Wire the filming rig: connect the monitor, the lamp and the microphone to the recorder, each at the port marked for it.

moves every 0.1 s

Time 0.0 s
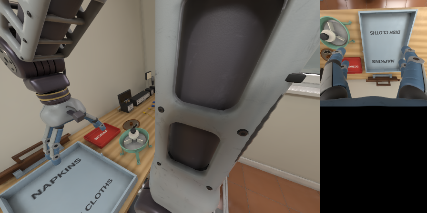C531 R433568312499600501456500410126t518426647i518574647m482574647r482426647e513472274 E437531

hold
B500497499
B500490495
B500479490
B500469485
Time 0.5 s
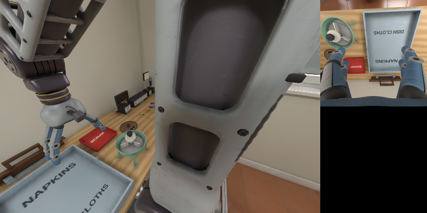C531 R433568312500600501456500410126t518426647i518574647m482574647r482426647e512472273 E437531

B501459481
B501451477
B502444473
B504439470
B505435468
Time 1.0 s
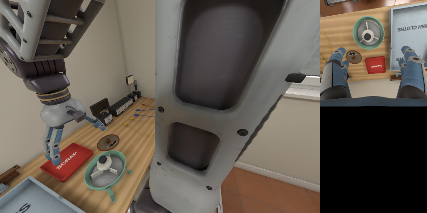C531 R433568312499600501456500410126t518426647i518574647m482574647r482426647e511472271 E437531

B507432468
B509432467
B510433468
B512436469
B513440471
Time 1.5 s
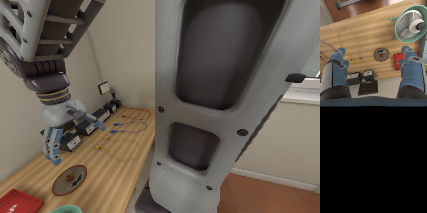C531 R433568312499600501456500410126t518426647i518574647m482574647r482426647e513472274 E437531

B512446473
B511454477
B510462481
B508471486
B506481490
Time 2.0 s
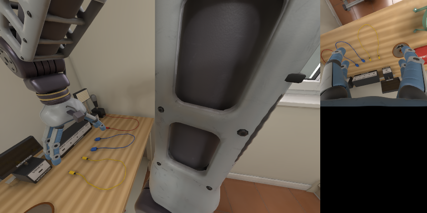C531 R433568312499600500456500410126t518426647i518574647m482574647r482426647e513472273 E437531

B503491495
hold
hold
hold
hold
hold
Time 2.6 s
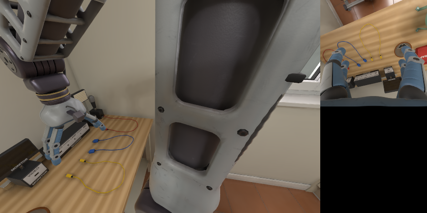C531 R433568312499600501456500410126t518426647i518574647m482574647r482426647e513472275 E437531

E512503
E538511
E572520
E598528
E607531
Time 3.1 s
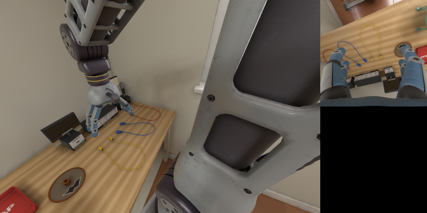C536 R461567328500600501431500427126t518426647i518574647m482574647r482426647e526470270 E454536

E594527
E564518
hold
hold
hold
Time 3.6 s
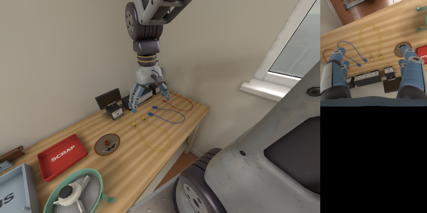C540 R490565336500600501414500449126t518426647i518574647m482574647r482426647e537468262 E470540

hold
hold
hold
R501503506t500501500i500499500m500499500r500501500
R503507514t500504500i500496500m500496500r500504500
R506513527500499500500t500508500i500492500m500492500r500508500
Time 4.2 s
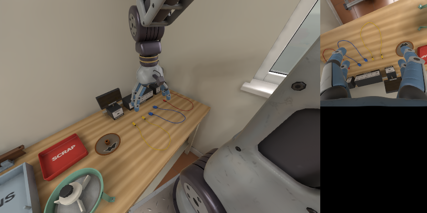C540 R491567341500600501414500449126t518429647i518571647m482571647r482429647e535468264 E470541

R509518537t500510500i500490500m500490500r500510500
R510523544500499500500t500510500i500490500m500490500r500510500
R511524547500499500500t500508500i500490500m500490500r500510500
R511525549t500506500i500490500m500490500r500510500
R511526549501499500500t500505500i500489500m500489500r500511500
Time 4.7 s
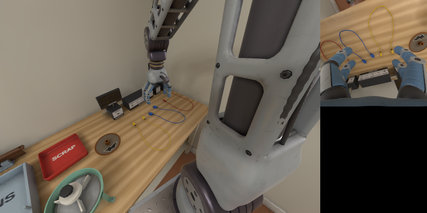C540 R497579365500600500415500447096t518443647i518555647m482555647r482445647e526470286 E470541

R510527548501498500500t500506500i500489500m500489500r500511500
R511527547t500507500i500489500m500489500r500511500
R511528547501499500500t500508500i500489500m500489500r500511500
R510528547501499500500t500508500i500496500m500496500r500504500
R510529547t500508500i500496500m500496500r500504500
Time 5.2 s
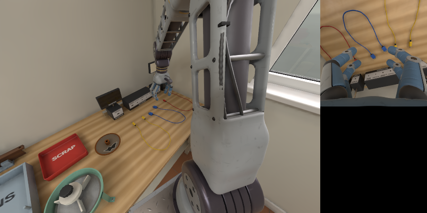C540 R502594391499600500416500445071t518454647i518541647m482541647r482459647e522478312 E470541

R510530546500499499500t500508500i500496500m500496500r500504500
R510532545500498500500t500501500i500492499m500492499r500508499
R510533544501498500500t500519497i500468492m500468492r500532492
R510534542t500502500i500500499m500500499r500500499
R509536540501499500500t500501500i500508501m500508501r500492501
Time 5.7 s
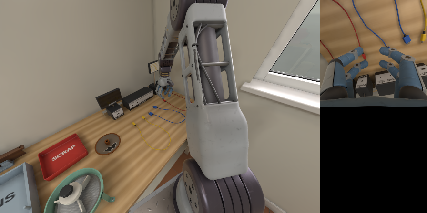C540 R507611414500600500418500443043t518466646i518526645m482526645r482474645e521494336 E470541

R508536536t500494501
R507535530500499500500
R504529520
R502521511501499500500
R501511504
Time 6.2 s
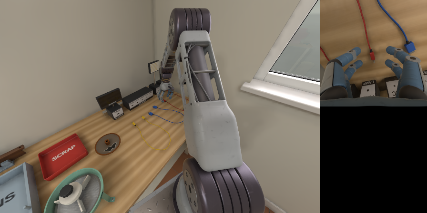C540 R509626426500600499419500442058t518463647i518537646m482537646r482463646e521509351 E470541

R500506501
hold
R500500500
hold
hold
R503502499500493500500t500502500i500498500m500498500r500502500
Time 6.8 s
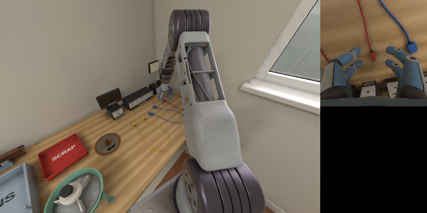C540 R510627426500600500419500442058t518463647i518537646m482537646r482463646e521509351 E470541

R506505499500486500500t500506500i500495500m500495500r500505500
R507508499500485500500t500509500i500491500m500491500r500509500
R505509498500488500500t500510500i500489500m500489500r500511500
R503509498t500511500i500489500m500489500r500511500
R501508499500498500500t500511500i500488500m500488500r500512500
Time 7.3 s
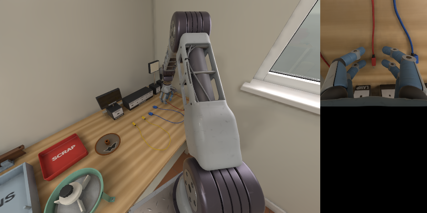C540 R512630426500600500432500426039t518473647i518528647m482528647r482472647e522511352 E470541

R500506500t500511500i500488500m500488500r500512500
Rt500506500i500488500m500488500r500512500
Rt500506500i500495500m500495500r500505500
Rt500505500i500495500m500495500r500505500
Rt500512495i500485493m500485493r500515493
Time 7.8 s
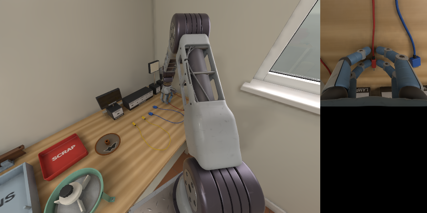C540 R512632426500600500433500426010t518487647i518513647m482514647r482486647e522511353 E470541

Rt500521488i500470482m500469482r500531482
Rt500499501i500501501m500499500r500501500
Rt500497502i500503502m500499500r500501500
Rt500504498i500493497m500488495r500512495
Rt500514493i500481490m500476488r500524488
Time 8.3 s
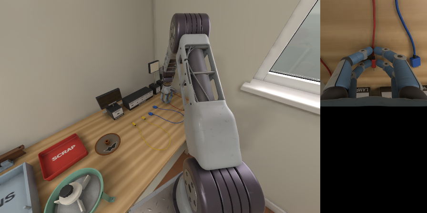C540 R512632426500600500433500426000t518492646i518507645m482512646r482488646e522511353 E470541

Rt500497501i500504502m500498500r500502500
Ri500506503
Rt500495502i500507503
Rt500498501i500504501
Ri500501500m500497500
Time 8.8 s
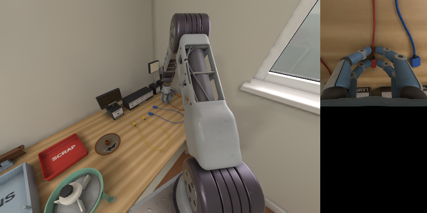C540 R512632426500600500433500426007t518489647i518512647m482513648r482487647e522511353 E470541

Rt500501500i500499500r500503500
Ri500499500m500496499r500504499
hold
Rm500495499
Rm500495498r500505499
hold
Rr500505498
Rm500495498
Rm500494498r500506498
Rr500506498
Rm500494497
Rm500493497r500506497
hold
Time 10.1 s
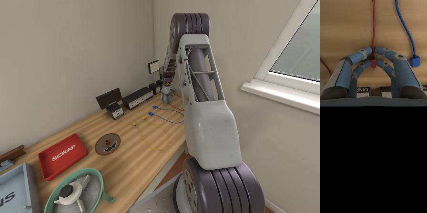C540 R512632426500600500433500426006t518489647i518511647m482512647r482488647e522511353 E470541

Rm500493497r500507497
hold
hold
Rm500493497
Rm500492497r500508497
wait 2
R500495500t500504500i500496500m500498499r500503499
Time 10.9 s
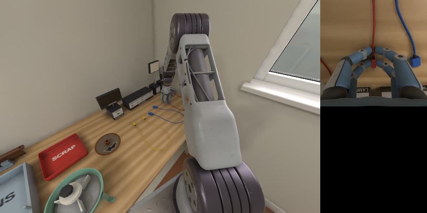C540 R512632426500600500433500426006t518489647i518511647m482512647r482488647e522511353 E470541

R499490500t500505500i500494500m500499500r500501500
R495485499t500505500i500494500m500499500
R489483497t500506500i500494500m500499500
R478485494499499499500t500506499i500493499
R468490493t500504499i500495498m500497499r500503499
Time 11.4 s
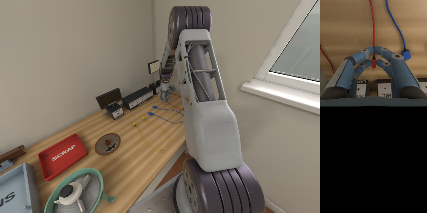C540 R507625424500600500433500426000t518493648i518508649m482513647r482487647e520508350 E470541

R466495499499499499500t500520489i500470483m500472486r500528486
R471497506499499499500t500535474i500452459m500453464r500547464
R479501510t500543461i500445438m500445445r500555445
R487501509i500447440
R494500506t500540465i500447441m500446447r500553447
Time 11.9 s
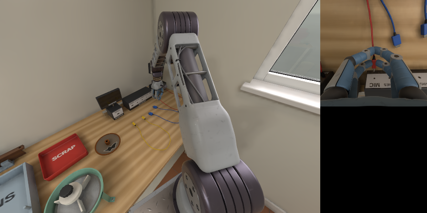C540 R494624426502600499434500425000t518498645i518505647m482511646r482490646e512511351 E470541

R497500502t500538466
R499500501t500538467
hold
Ri500445440
Ri500445440
hold
R499499501499499499500
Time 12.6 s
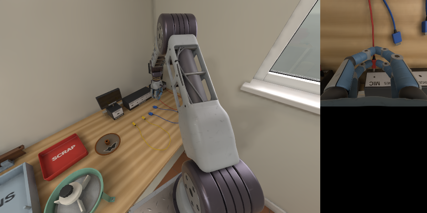C540 R493624427502600499434500425000t518499644i518507647m482511646r482490646e512512351 E470541

R495499505498498498500
R492500508497497497500
R491500508498498497500
R492500507
R493500507
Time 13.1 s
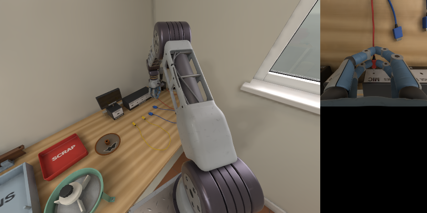C540 R490623430506600496436500423000t518499644i518507647m482511646r482490646e509516354 E470541

R493501506
R491499507
R491499508
R491499508
R492499507
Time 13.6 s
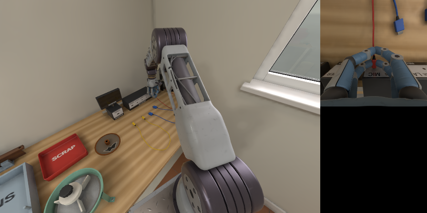C540 R486624433506600495436500423000t518499644i518507647m482511646r482490646e507520356 E470541

Rr500553447
R494499506501500501500
hold
hold
R498499502
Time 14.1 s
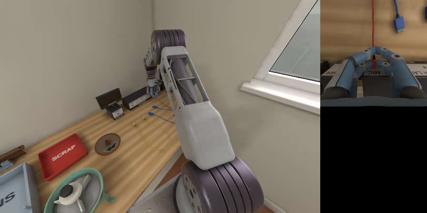C540 R486624434506600494436500423000t519499644i518507647m482511646r482490646e506521356 E470541

R500499500
R501499499
R501499499
R501499499
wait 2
Rt500534472i500448448m500449455r500550454
R500499500t500513489i500470477m500470480r500529480
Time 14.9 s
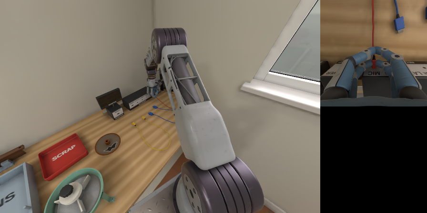C540 R486624434506600495436500423000t519499644i518507648m482511646r482490646e507520356 E470541

Rt500484500i500506496m500504498r500496498
Rt500474502i500522499m500517500r500482500
Rm500520501r500480501
R500498500r500483502
R500493500m500506501r500494501
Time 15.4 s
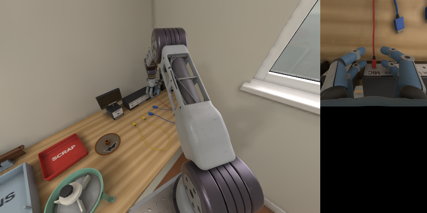C540 R486623434506600495436500423037t519473646i518526646m482528646r482472646e507520356 E470541

R501487498
R503483491500498500500m500498500
R504483481500497501500r500501500
R503487467501495501500m500499500
R502495455501493502500
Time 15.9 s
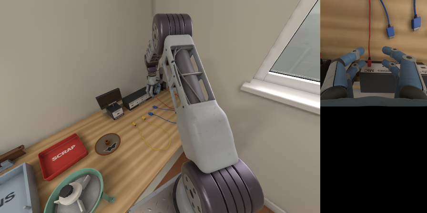C540 R487616426505600496440500420040t519472647i518528646m482528647r482471647e508510349 E470541

R501499448501491502500
R501501447501491502500
R500503446501492501500
R500507448500492501500
R501514455500491502500
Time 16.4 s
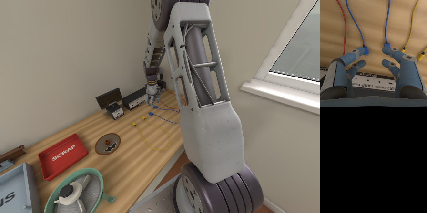C540 R488617398502600499453500412040t519472647i518528646m482528647r482471647e510493332 E470541

R501521464500492502500
R501522478500494501500
R500518491500495501500
R500511497
R500505499
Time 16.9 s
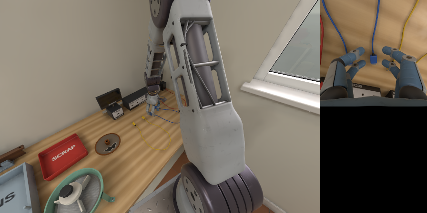C540 R488627387500600500463500407040t519472647i518528646m482528647r482471647e509492331 E470541

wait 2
R500500501
hold
R500501500t500502500i500499500m500498500r500502500
R500505501500499500500t500505500i500496500m500495500r500505500
R499510502r500505500
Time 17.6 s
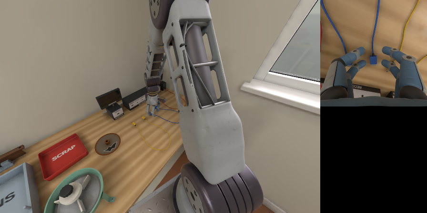C540 R488628387500600500464500407037t519474647i518527646m482527647r482473647e509493332 E470541

R499512502501499500500t500505500i500496500m500495500r500505500
R499510501t500505500i500496500m500495500r500505500
R500506500t500505500i500496500m500495500r500505500
R500503500t500505500i500496500m500495500r500505500
Rt500505500i500496500m500495500r500505500
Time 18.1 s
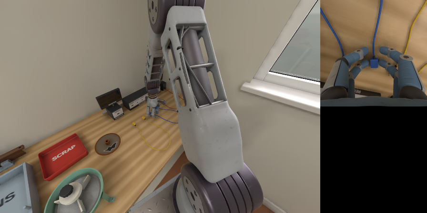C540 R488632388500600501464500407023t519482647i518521646m482519647r482480647e508495334 E470541

Rt500505500i500496500m500495500r500505500
Rt500505500i500496500m500495500r500505500
Rt500505500i500496501m500500499r500500499
Rt500505500i500496500m500500499r500500499
Rt500505500i500495500
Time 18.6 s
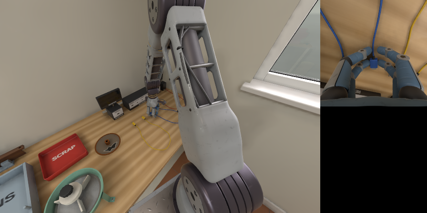C540 R488632388500600501464500407009t519490647i518515647m482518647r482482647e508495334 E470541

Rt500505500i500495500
Rt500505500i500495500m500500501
Rt500505500i500495500m500500501
Rt500505500i500495500m500499500
Rt500505500i500494500m500499499
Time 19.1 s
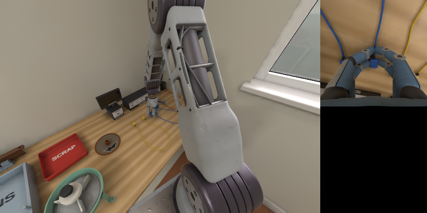C540 R488632388500600501464500407000t519496647i518510647m482518647r482482646e508495334 E470541

Ri500493499
Ri500492499
Ri500493498
Rt500520488i500472484m500475489r500524489
Rt500535474i500453461m500454470r500545471
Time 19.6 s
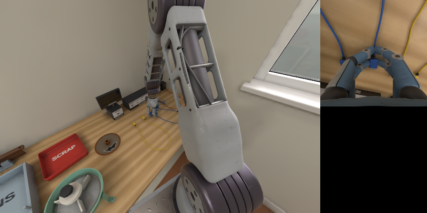C540 R488632388500600501464500407000t519498648i518508648m482517646r482484646e508495334 E470541

Rt500543460i500445439m500445451r500554452
R500497500
R499492500t500541462m500447452
R493485496500501500500i500445440
R484480489500504500500
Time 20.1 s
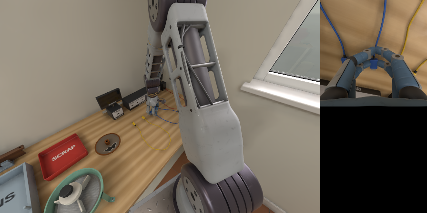C540 R487629387500600501464501407000t518499646i518508648m482515645r482485645e508493332 E470541

R473480481499507499500
R463485475499508499500
R457491470499509499500
R455495468499510499500
R454499469499510500500
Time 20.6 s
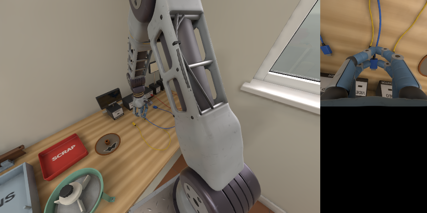C540 R470622375501600500452500412000t518499646i518508648m482515645r482485645e499489322 E470541

R453501472500509500500
R455503483500509500500
R458505497499509500500
R466505508499508500500
R477504512499506500500t500539464
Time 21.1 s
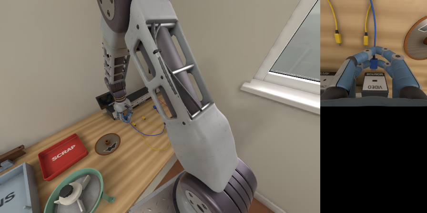C540 R445624367502600499436500423000t519501645i518509648m482515645r482485645e487493319 E470541

R487502510
R494500506
R498499502
R499500501
hold
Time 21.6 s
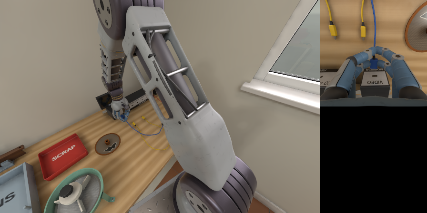C540 R441624370502600498434500424000t519501645i518509648m482515645r482485645e485496321 E470541

hold
hold
R495500505498497498500
R490500509497494497500
R489500509498495498500
R492499507499498499500
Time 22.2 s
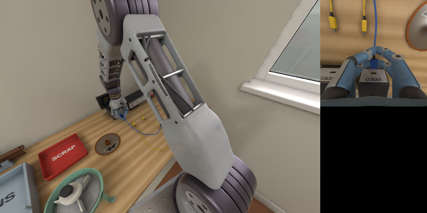C540 R438624372505600495439499421000t519501645i518509648m482515645r482485645e482499324 E470541

R493500507
R493500506
R493500506
R493499506
R493498507
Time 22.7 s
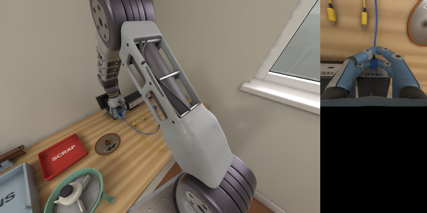C540 R435624375506600494439499421000t519501645i518509648m482515645r482485645e480502325 E470541

R492498507
hold
hold
R498499503
R501499500
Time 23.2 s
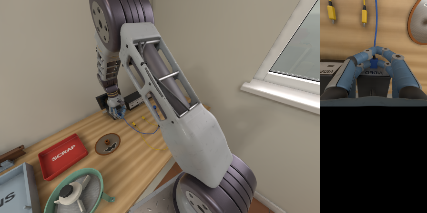C540 R434624376506600494439499421000t519501645i518509648m482515645r482486645e480503326 E470541

R501499499
R501499499
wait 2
R501499500t500534470i500447448m500450459r500549460
Rt500512489i500468477m500470482r500530483
Rt500482500i500505496m500501498r500498499
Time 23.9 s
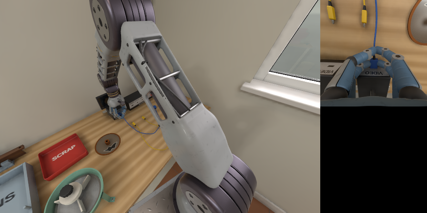C540 R434624375505600495439499421000t519500645i518508648m482515646r482485645e480502325 E470541

R500499500t500471502i500521499m500514501r500486502
R500499500m500515501r500484501
Rm500514501r500485501
Rm500505500r500494500
R500499500r500499500
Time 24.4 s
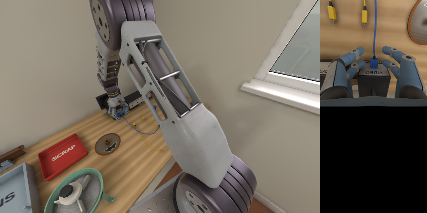C540 R434623375505600495439499421040t519471647i518527647m482531646r482470646e480502325 E470541

R500493500m500498500r500502500
R503486499
R512482498
R523483497501502501500
R538489498501503501500
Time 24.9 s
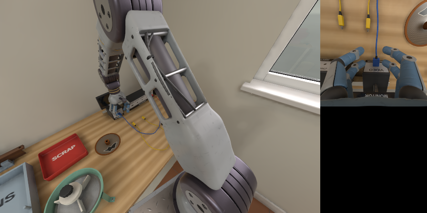C540 R440617375505600496438500421042t519471647i518529647m482529646r482471646e485496322 E470541

R550497499501504501500
R556502501502504501500
R556505501502504502500
R551513501502505502500
R543521500501505501500
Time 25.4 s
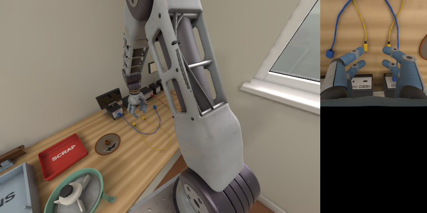C540 R467619375501600499432500426042t519471647i518529647m482529646r482471646e500488321 E470541

R527523500501503500500
R513520500501502500500
R504513499501501500500
R501506500
hold
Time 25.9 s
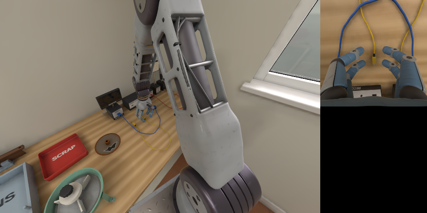C540 R475627375500600500430500429042t519471647i518529647m482529646r482471646e502490325 E470541

hold
hold
R498506501500501500500t500504500i500497500m500497500r500503500
R496511502t500508500i500493500m500494500r500506500
R497513501t500510500i500490500m500491500r500509500
R499510500t500511500i500489500m500489500r500511500
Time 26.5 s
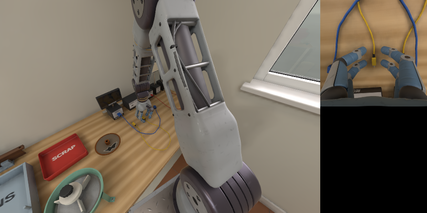C540 R474631376500600500429500430029t519478647i518523647m482524646r482476646e500493328 E470541

R499506500t500511500i500488500m500489500r500511500
R499503500t500506500i500495500m500490500r500510500
R500501500t500504500i500495500m500496500r500504500
Rt500502500
Rt500508497i500489496m500491496r500509496
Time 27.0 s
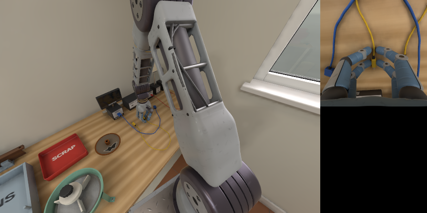C540 R474633376500600500429500429008t519489647i518513647m482514647r482486647e500494329 E470541

Rt500514493i500480490m500481491r500519491
Rt500499500i500501500m500498500r500502500
Rt500495502i500504502m500499501r500502501
Rt500495502i500505502r500502501
Rm500497501
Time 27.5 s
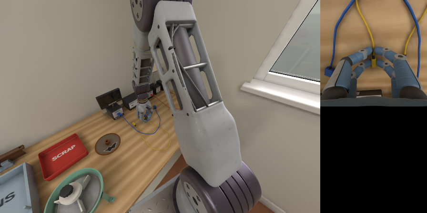C540 R474633376500600500429500429005t519489647i518510646m482513647r482487647e500493329 E470541

Ri500501501r500503500
Rt500501500m500496500r500504500
Rm500496499r500504499
Ri500499500m500496498
Rm500495498r500505498
hold
Rm500495498r500505498
Rm500495497
Rm500494497
Rr500506497
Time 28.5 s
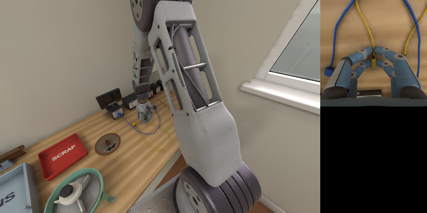C540 R474633376500600500429500429005t519489647i518511647m482512647r482488647e500493328 E470541

hold
Rm500494497
hold
Rm500493497
Rr500507498
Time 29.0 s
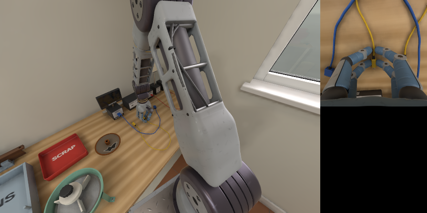C540 R474633376500600500429500429005t519489647i518511647m482512647r482488647e500494329 E470541

hold
hold
Rm500492498r500507497
Rr500508497
hold
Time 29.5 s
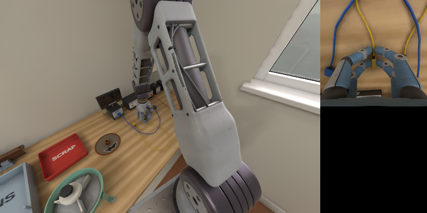C540 R474633376500600500429500429005t519489647i518511647m482512647r482488647e500493329 E470541

Rm500491497r500508497
Rt500501500i500499500m500492497r500507497
R501498503t500504500i500495500m500497499r500503499
R502495507t500505500i500494500m500498500r500501500
R505492518t500505500i500494500
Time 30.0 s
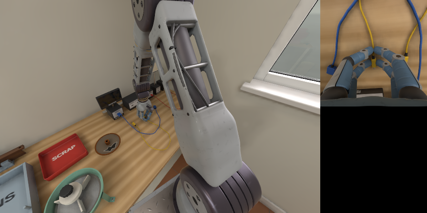C540 R474631378500600500429500429000t519493647i518508648m482513648r482487647e500493329 E470541

R508491530t500506499i500493499m500498499
R513488540500499500500t500507499i500492499
R518483543t500512494i500482491m500482492r500518492
R523478544500499500500t500529481i500459469m500459473r500541473
R526478543500499500500t500541465i500446444m500446450r500554450
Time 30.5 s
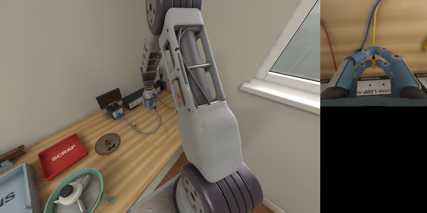C540 R482624397500600500430500429000t519496647i518506648m482511647r482489647e507496335 E470541

R529482543500498499500t500542463i500446439m500444444r500555445
R531488544500498499500t500540464
R532494545i500446440m500445445
R533499546500499500500
R532503546500498500500t499538466
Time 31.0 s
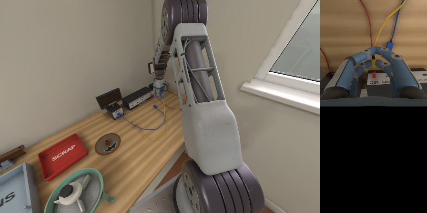C540 R500618424501600499432500426000t519499644i518507648m482510646r482489646e515504346 E470541

R531506545500498499500
R526510543
R517514539500499499500
R506514530
R495510521500499500500
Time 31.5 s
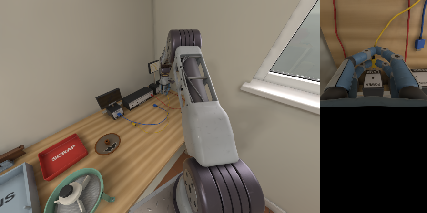C540 R509623443502600498434500425000t519499644i518507648m482510646r482489646e520522359 E470541

R492505512t500537467
R494502506
R497500502501500500500r500554446
hold
Ri500444439m500445445
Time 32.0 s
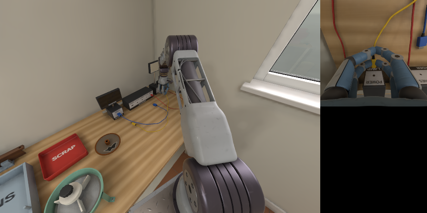C540 R507624446502600498434500425000t519500644i518507648m482510646r482489646e519526362 E470541

hold
hold
R498499502499500499500
R494497505497501497500
R492498507497501496500
R492499507
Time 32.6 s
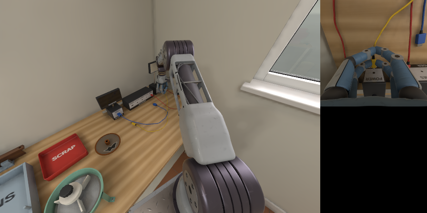C540 R504623448506600495433500425000t519500644i518507648m482510646r482489646e517530363 E470541

R493499507
R493500506
R493500506
R494500505
R493500506
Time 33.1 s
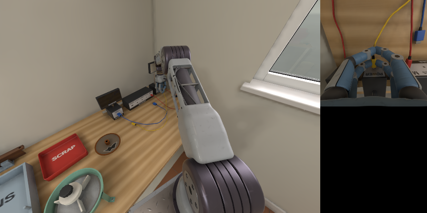C540 R502623451506600495433500425000t519500644i518507648m482510646r482489646e515535365 E470541

R492499506
R493499506
hold
hold
R498499502
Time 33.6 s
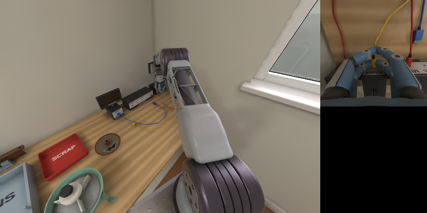C540 R501623451506600494433500425000t519500644i518507648m482510646r482489646e514537366 E470541

R500499500
R501499499
R501499499
R501499499
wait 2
Rt500533473i500447448m500449453r500551454
R500499500t500512490i500469476m500469479r500530480
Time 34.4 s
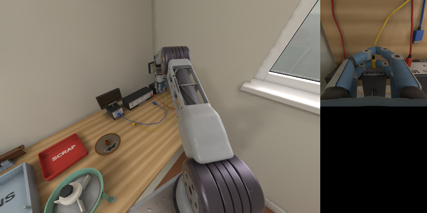C540 R501623451506600495433500426000t519500644i518507648m482510646r482489646e515535365 E470541

Rt500483501i500506496m500504497r500497498
Rt499474502i500522499m500518500r500483500
Ri500526501m500520501r500481501
R500498500i500520502m500517502r500483502
R500493500i500507501m500506501r500494501
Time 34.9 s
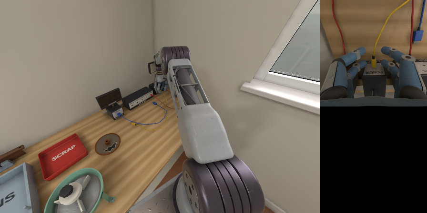C540 R501623451506600495433500425039t518473646i518528646m482528647r482472647e515535365 E470541

R500487498
R501483491t500499500m500499500
R500484482500499501500i500499500r500501500
R494489468501499502500
R488497456501499502500m500499500
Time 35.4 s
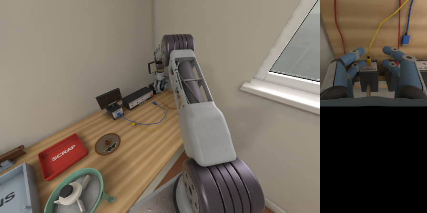C540 R500616443504600496434500425041t518472646i518529647m482529647r482471647e515522359 E470541

R485501449501498502500
R485506450502498502500
R487514455
R490522464501499501500
R494523478501499502500
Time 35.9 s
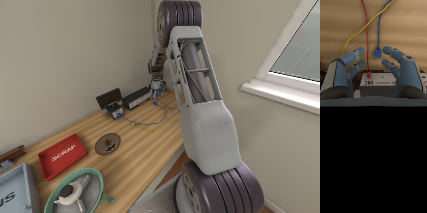C540 R494620421502600499436501423041t518472646i518529647m482528647r482471647e512505346 E470541

R498519490
R500512497500499501500
R500506500
hold
hold
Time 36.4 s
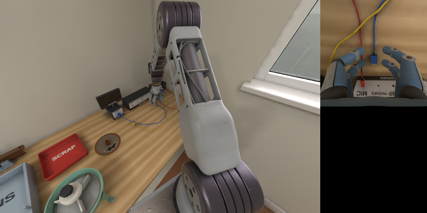C540 R493627417500600500437500422041t518472646i518529647m482528647r482471647e512506346 E470541

hold
hold
R500505500t500503500i500496500m500496500r500504500
R500511499499501500500t500505500i500495500m500495500r500505500
R500513499i500495500m500495500r500505500
R500510500t500504500i500495500m500495500r500505500
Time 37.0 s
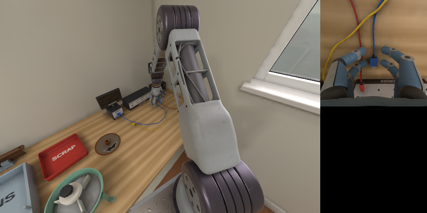C540 R493631417500600499437499423033t518476646i518524647m482524647r482476647e512508348 E470541

R500506500t500504500i500495500m500495500r500505500
R500503500t500504500i500495500m500495500r500505500
Rt500504500i500495500m500495500r500505500
Rt500504500i500495500m500495500r500505500
Rt500504500i500495500m500495500r500505500
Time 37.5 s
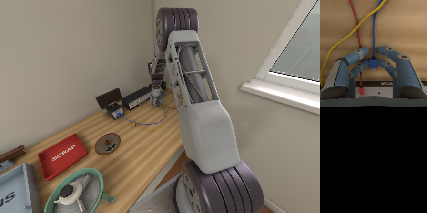C540 R493633417500600499437499423021t518481646i518518647m482518647r482482647e511509349 E470541

Rt500504500i500495500m500499500r500501500
Rt500504500i500495500
Rt500504500i500495500
Rt500504500i500495500
Rt500504500i500495499
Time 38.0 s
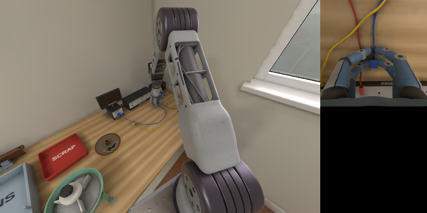C540 R493632417500600500437499423006t518488646i518510647m482517647r482482647e511509349 E470541

Rt500504500i500494499
Rt500504500i500495500
Rt500504500i500495500
Rt500505500i500495500
Rt500505499i500494499
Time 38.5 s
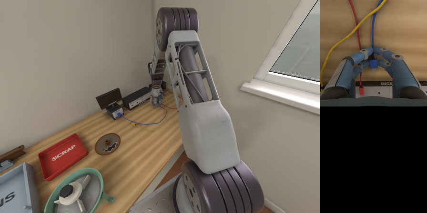C540 R493632417500600500437499423000t518492647i518506648m482517647r482482647e511509349 E470541

Rt500506499i500494499
Rt500510495i500485493m500486495r500513495
Rt500527483i500462473m500462478r500537479
Rt500540467i500448447m500447456r500553457
R500497500t500542463i500446439m500445448r500555449
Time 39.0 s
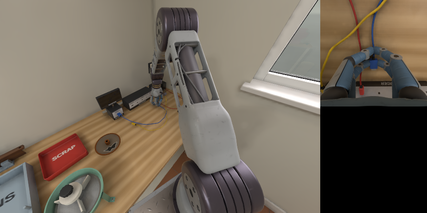C540 R493633417500600499437499423000t518497646i518504647m482514646r482484646e511509349 E470541

R499491500t501540465m500446449r500555450
R493484494t501538467m500446450
R485479486500500499500
R475479475500501499500
R466485466
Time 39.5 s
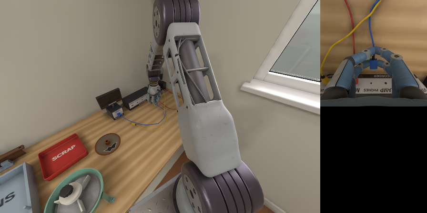C540 R487624411501600500436500423000t519498644i518506648m482514645r482484646e509502342 E470541

R462492461499501499500
R460496460499501499500
R461500464
R465504471499501500500
R472505485
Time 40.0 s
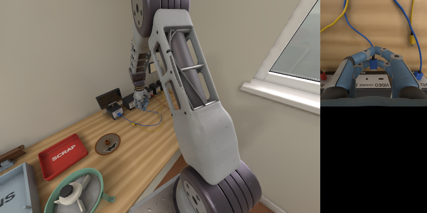C540 R467623391502600499435500424000t519498644i518506648m482514645r482484646e498497332 E470541

R478504499
R486503506
R493502505
R498500502
hold
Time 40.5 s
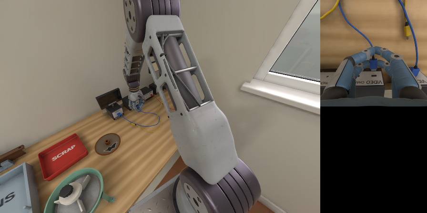C540 R460624392502600498434500424000t519498644i518506648m482514645r482484646e495499333 E470541

hold
R496499504498501496500
R492498507495501494500
R491499508
R492499508
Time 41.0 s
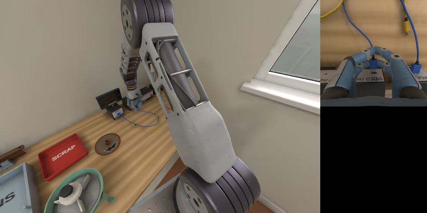C540 R457623395507600494434500425000t519498644i518506648m482514645r482484646e492503335 E470541

R493500506500500499500
R493501506
R495500504500500500500
R497500503
R500500500500500500500
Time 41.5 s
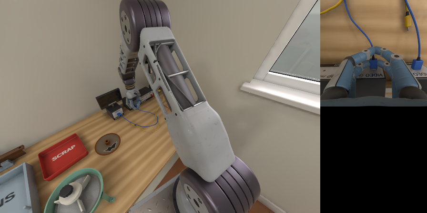C540 R455624396508599493434500425000t519498644i518506648m482514645r482484646e490506337 E470541

hold
hold
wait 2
R494498505
R490497509501500501500
R491498508
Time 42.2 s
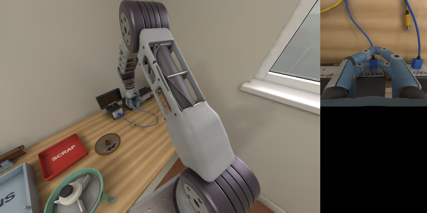C540 R454623397508599493434500425000t519498644i518506648m482514645r482484646e489506337 E470541

R493498507
hold
hold
R498498503
R500499500
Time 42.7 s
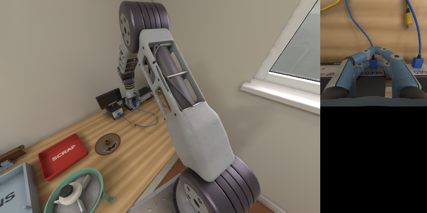C540 R454624397508599493434500425000t519498644i518506648m482514646r482484646e489507337 E470541

R501499499
R501498499
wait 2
Rt500533473i500448447m500449457r500552457
R500499500t500514490i500469476m500468481r500533481
Rt500487501i500505496m500499498r500503498
Rt500477502i500520499m500511501r500490501
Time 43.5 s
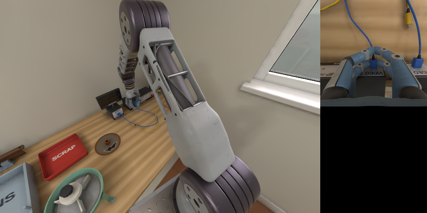C540 R454623397507600494434500425000t518495644i518505646m482515646r482484646e490506337 E470541

R500499500t500479503m500513501r500489501
R500499500t500487502m500512501r500489501
Rm500505500r500496500
R500499500m500501500
R501493499m500498500r500502500
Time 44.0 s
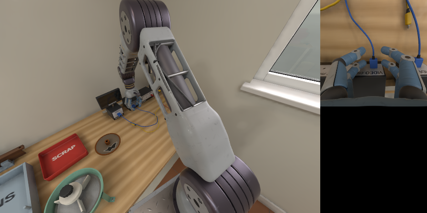C540 R454623397507600494434500425035t518474647i518525646m482527647r482473647e490506337 E470541

R501487497
R503485488500498500500r500501500
R503486477500495501500
R500491463501492502500
R495498452502490503500
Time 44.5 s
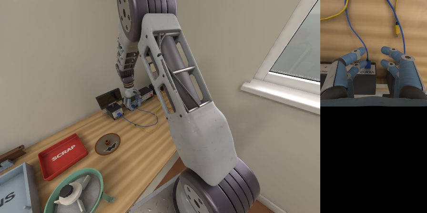C540 R455617388506600495439500421035t518474647i518525646m482525647r482475647e492497329 E470541

R490501446502489503500
R487502446501489502500
R486507450501489502500
R488512457501490503500
R492516471501491503500
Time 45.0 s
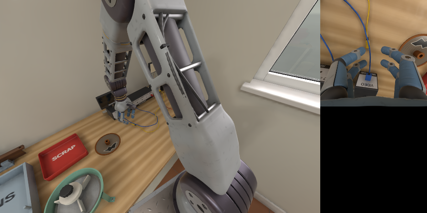C540 R449620361502600500456500410035t518474647i518525646m482525647r482475647e491488314 E470541

R497516486500493502500
R499511495500496501500
R500505499
R500502500
hold
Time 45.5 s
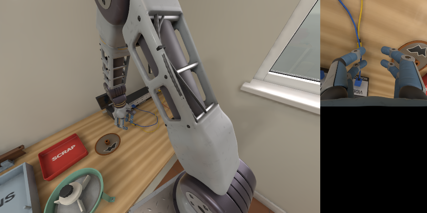C540 R448625357500600500462500407035t518474647i518525646m482525647r482475647e489489314 E470541

hold
R498501499498502495500
R495503498496504491500
R492507498494506488500
R491509498493508486500
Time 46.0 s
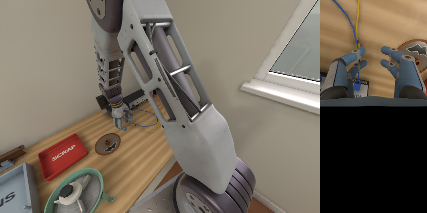C540 R446626356511599495457500410035t518474647i518525646m482525647r482475647e484493316 E470541

R492511501493509486500
R494510504493509488500
R499507508495509492500
R503503512497507496500
R506501516499504499500
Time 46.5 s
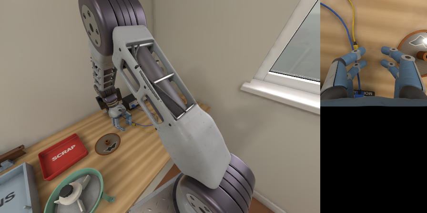C540 R445630359527595482444500417035t518474647i518525646m482525647r482475647e476504324 E470541

R508501518
R511501516
R513501513502500502500
R515501508505497507500
R517502502508494512500
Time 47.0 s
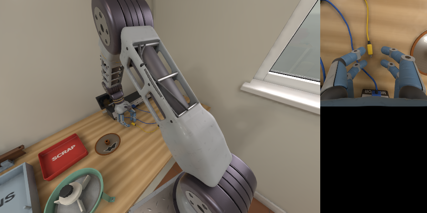C540 R451631366522596485444500417035t518474647i518525646m482525647r482475647e480503327 E470541

R518502496509493514500r500499500
R517502492508493513500
R515501492507494511500
R512501493505496508500
R508501495503498505500
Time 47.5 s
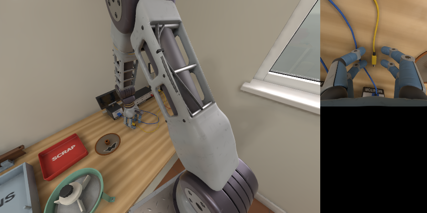C540 R458632364502600499454500411035t518474647i518525646m482525647r482475646e491493322 E470541

R504501497
R502500498
hold
R500500500
hold
Rt500502500i500499500m500498500r500501500
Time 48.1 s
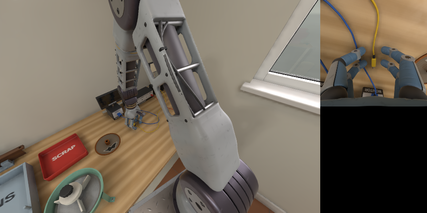C540 R459632363500600500454500411035t518474647i518525646m482525647r482474646e492492321 E470541

R502501499500502501500t500506500i500496500m500495500r500505500
R504501497500505501500m500495500
R503501497500504500500t500506500i500496500m500495500r500505500
R501501499500502500500t500505500i500496500m500495500r500505500
Rt500505500i500496500m500495500r500504500
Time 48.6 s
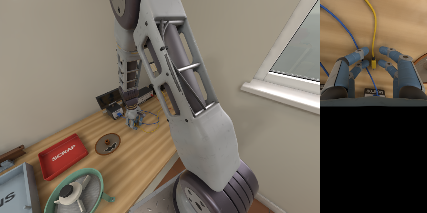C540 R460632362499600500450500414023t518482647i518521646m482519647r482481646e492492321 E470541

Rt500505500i500496500m500495500r500504500
Rt500505500i500496500m500495500r500504500
Rt500505500i500496500m500495500r500504500
Rt500505500i500496500m500495500r500504500
Rt500505500i500496500m500495500r500505500
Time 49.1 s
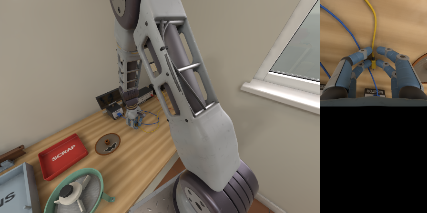C540 R460632362499600500450500414009t518490647i518515646m482513647r482486647e492492321 E470541

Rt500505500i500496500m500499500r500499500
Rt500506500i500496500m500500499r500499500
R500501500t500506499i500496500m500500499
Rt500506499i500496500
Rt500504500i500495500
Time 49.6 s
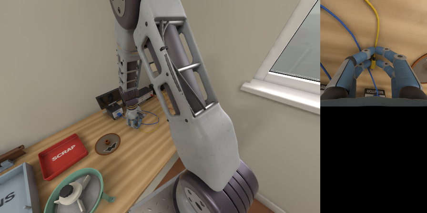C540 R460633362499600500450500414000t518497647i518510647m482513647r482485647e492492321 E470541

Ri500494500
Ri500493499
Ri500492499
Ri500491499
Rt500512494i500484492m500487495r500514495
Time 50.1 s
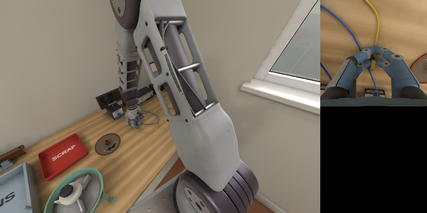C540 R460632362499600500450500414000t518497648i518508649m482513647r482485647e492492321 E470541

Rt500528481i500461472m500463478r500537478
R500497500t500541465i500447446m500449455r500551455
R500491500t500543460i500445439m500447448r500553448
R501481501500501500500r500552449
R502471503t500541462r500552450
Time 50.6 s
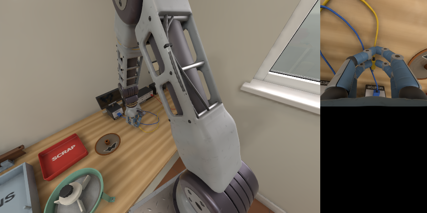C540 R461627362499600500449500414000t518501645i518509648m482510645r482489645e494489319 E470541

R506468511500502499500t500540464m500448449r500552451
R511475521499503499500
R516484529499504500500
R520492533500504500500
R521497535500504499500
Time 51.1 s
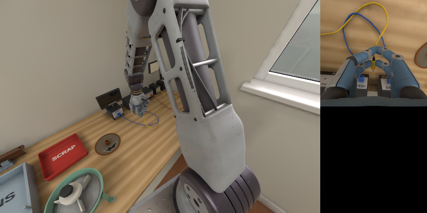C540 R467617374500600499444499417000t518501645i518509648m482510645r482489645e501487319 E470541

R521499536500504499500
R520501536500504499500
R520503536500504500500
R519506536500503500500
R518508537500503499500
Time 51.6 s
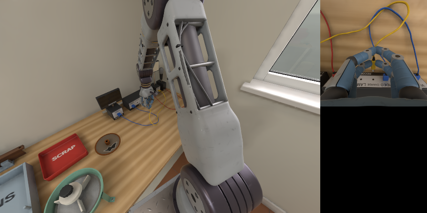C540 R478618393501600499439499421000t518501645i518509648m482510645r482489645e506493330 E470541

R509512535500504499500
R498515533500504499500
R491514527
R488509519501502500500
R489503511
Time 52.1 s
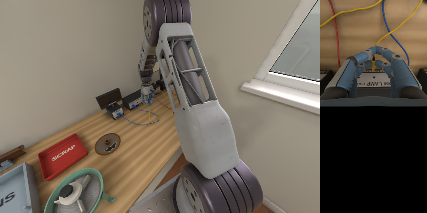C540 R477624409502600498434500425000t518501645i518509648m482510645r482489645e504503342 E470541

R493501505
R498500502
R500500501
hold
hold
R500499500499499499500
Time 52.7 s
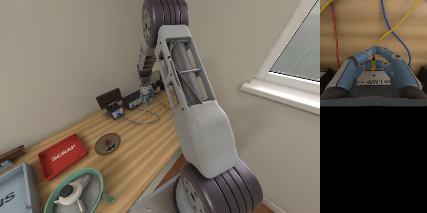C540 R476624410502600499434500425000t518501645i518509648m482510645r482489645e503505342 E470541

R498498502497496497500
R496498505495493495500
R494499507497495496500
R492499507499498498500
R492499506
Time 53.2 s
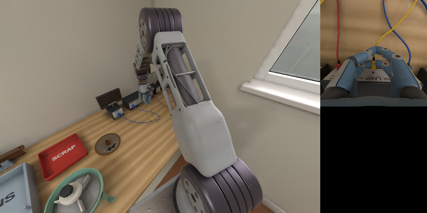C540 R473623413508600494440500420000t518501645i518509648m482510645r482489645e500509345 E470541

R493500506
R494500505
R494500506
R493499506
R493499506
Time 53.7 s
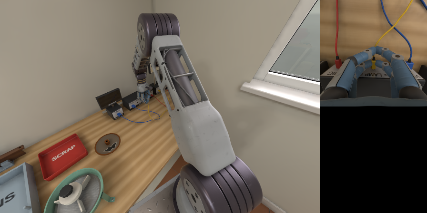C540 R470623415508599494440500420000t519501645i518509648m482510645r482489645e498512346 E470541

R494499506
hold
hold
R499499502
R500499500
R501499499
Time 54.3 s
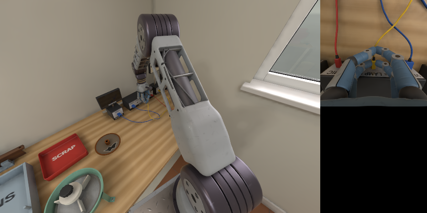C540 R470623415508599494440500420000t519501645i518509648m482510645r482489645e498512346 E470541

R501499499
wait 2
Rt500534470i500447448m500452457r500548458
R500499500t500510490i500470478m500475483r500526484
Rt500476501i500510497m500512500r500489500
Rt500465501i500529499m500526501r500475501
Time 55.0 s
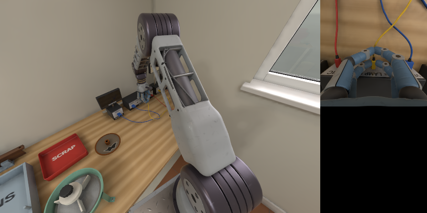C540 R470623415508600494440500420000t518494645i518506645m482511645r482488645e498511346 E470541

Rm500530501r500471501
R500498500m500521501r500479501
R501493500m500507500r500493500
R503484498
R510473491500501501500
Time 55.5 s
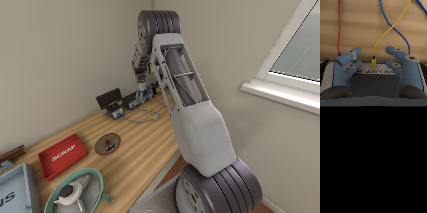C540 R471621415508600494440500420056t518464646i518536647m482538646r482462646e499509345 E470541

R518465484501502502500m500499500r500501500
R527463477502502503500
R531468472503503503500
R530475473503503503500
R523483478502503503500
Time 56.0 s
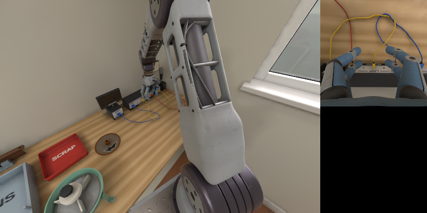C540 R484603403502600499436500423056t518464646i518536647m482537646r482463646e510491330 E470541

R515490487502502502500
R507495494501501501500
hold
R501500500
hold
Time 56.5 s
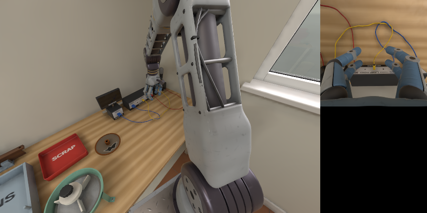C540 R489600399500600500435500424056t518464646i518536647m482537646r482463646e514487325 E470541

R500500500
hold
hold
hold
hold
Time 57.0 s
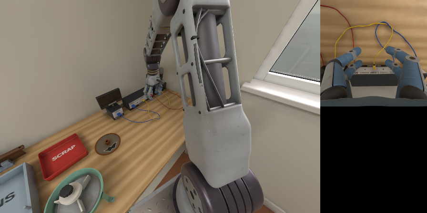C540 R489600399500600500435500424056t518464646i518536647m482537646r482463646e514487325 E470541

hold
hold
hold
hold
hold
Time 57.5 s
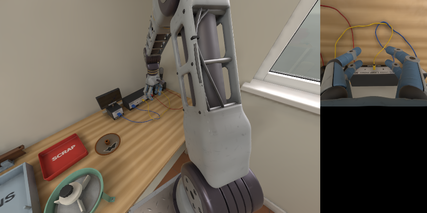C540 R489600399500600500435500424056t518464646i518536647m482537646r482463646e514487325 E470541

done
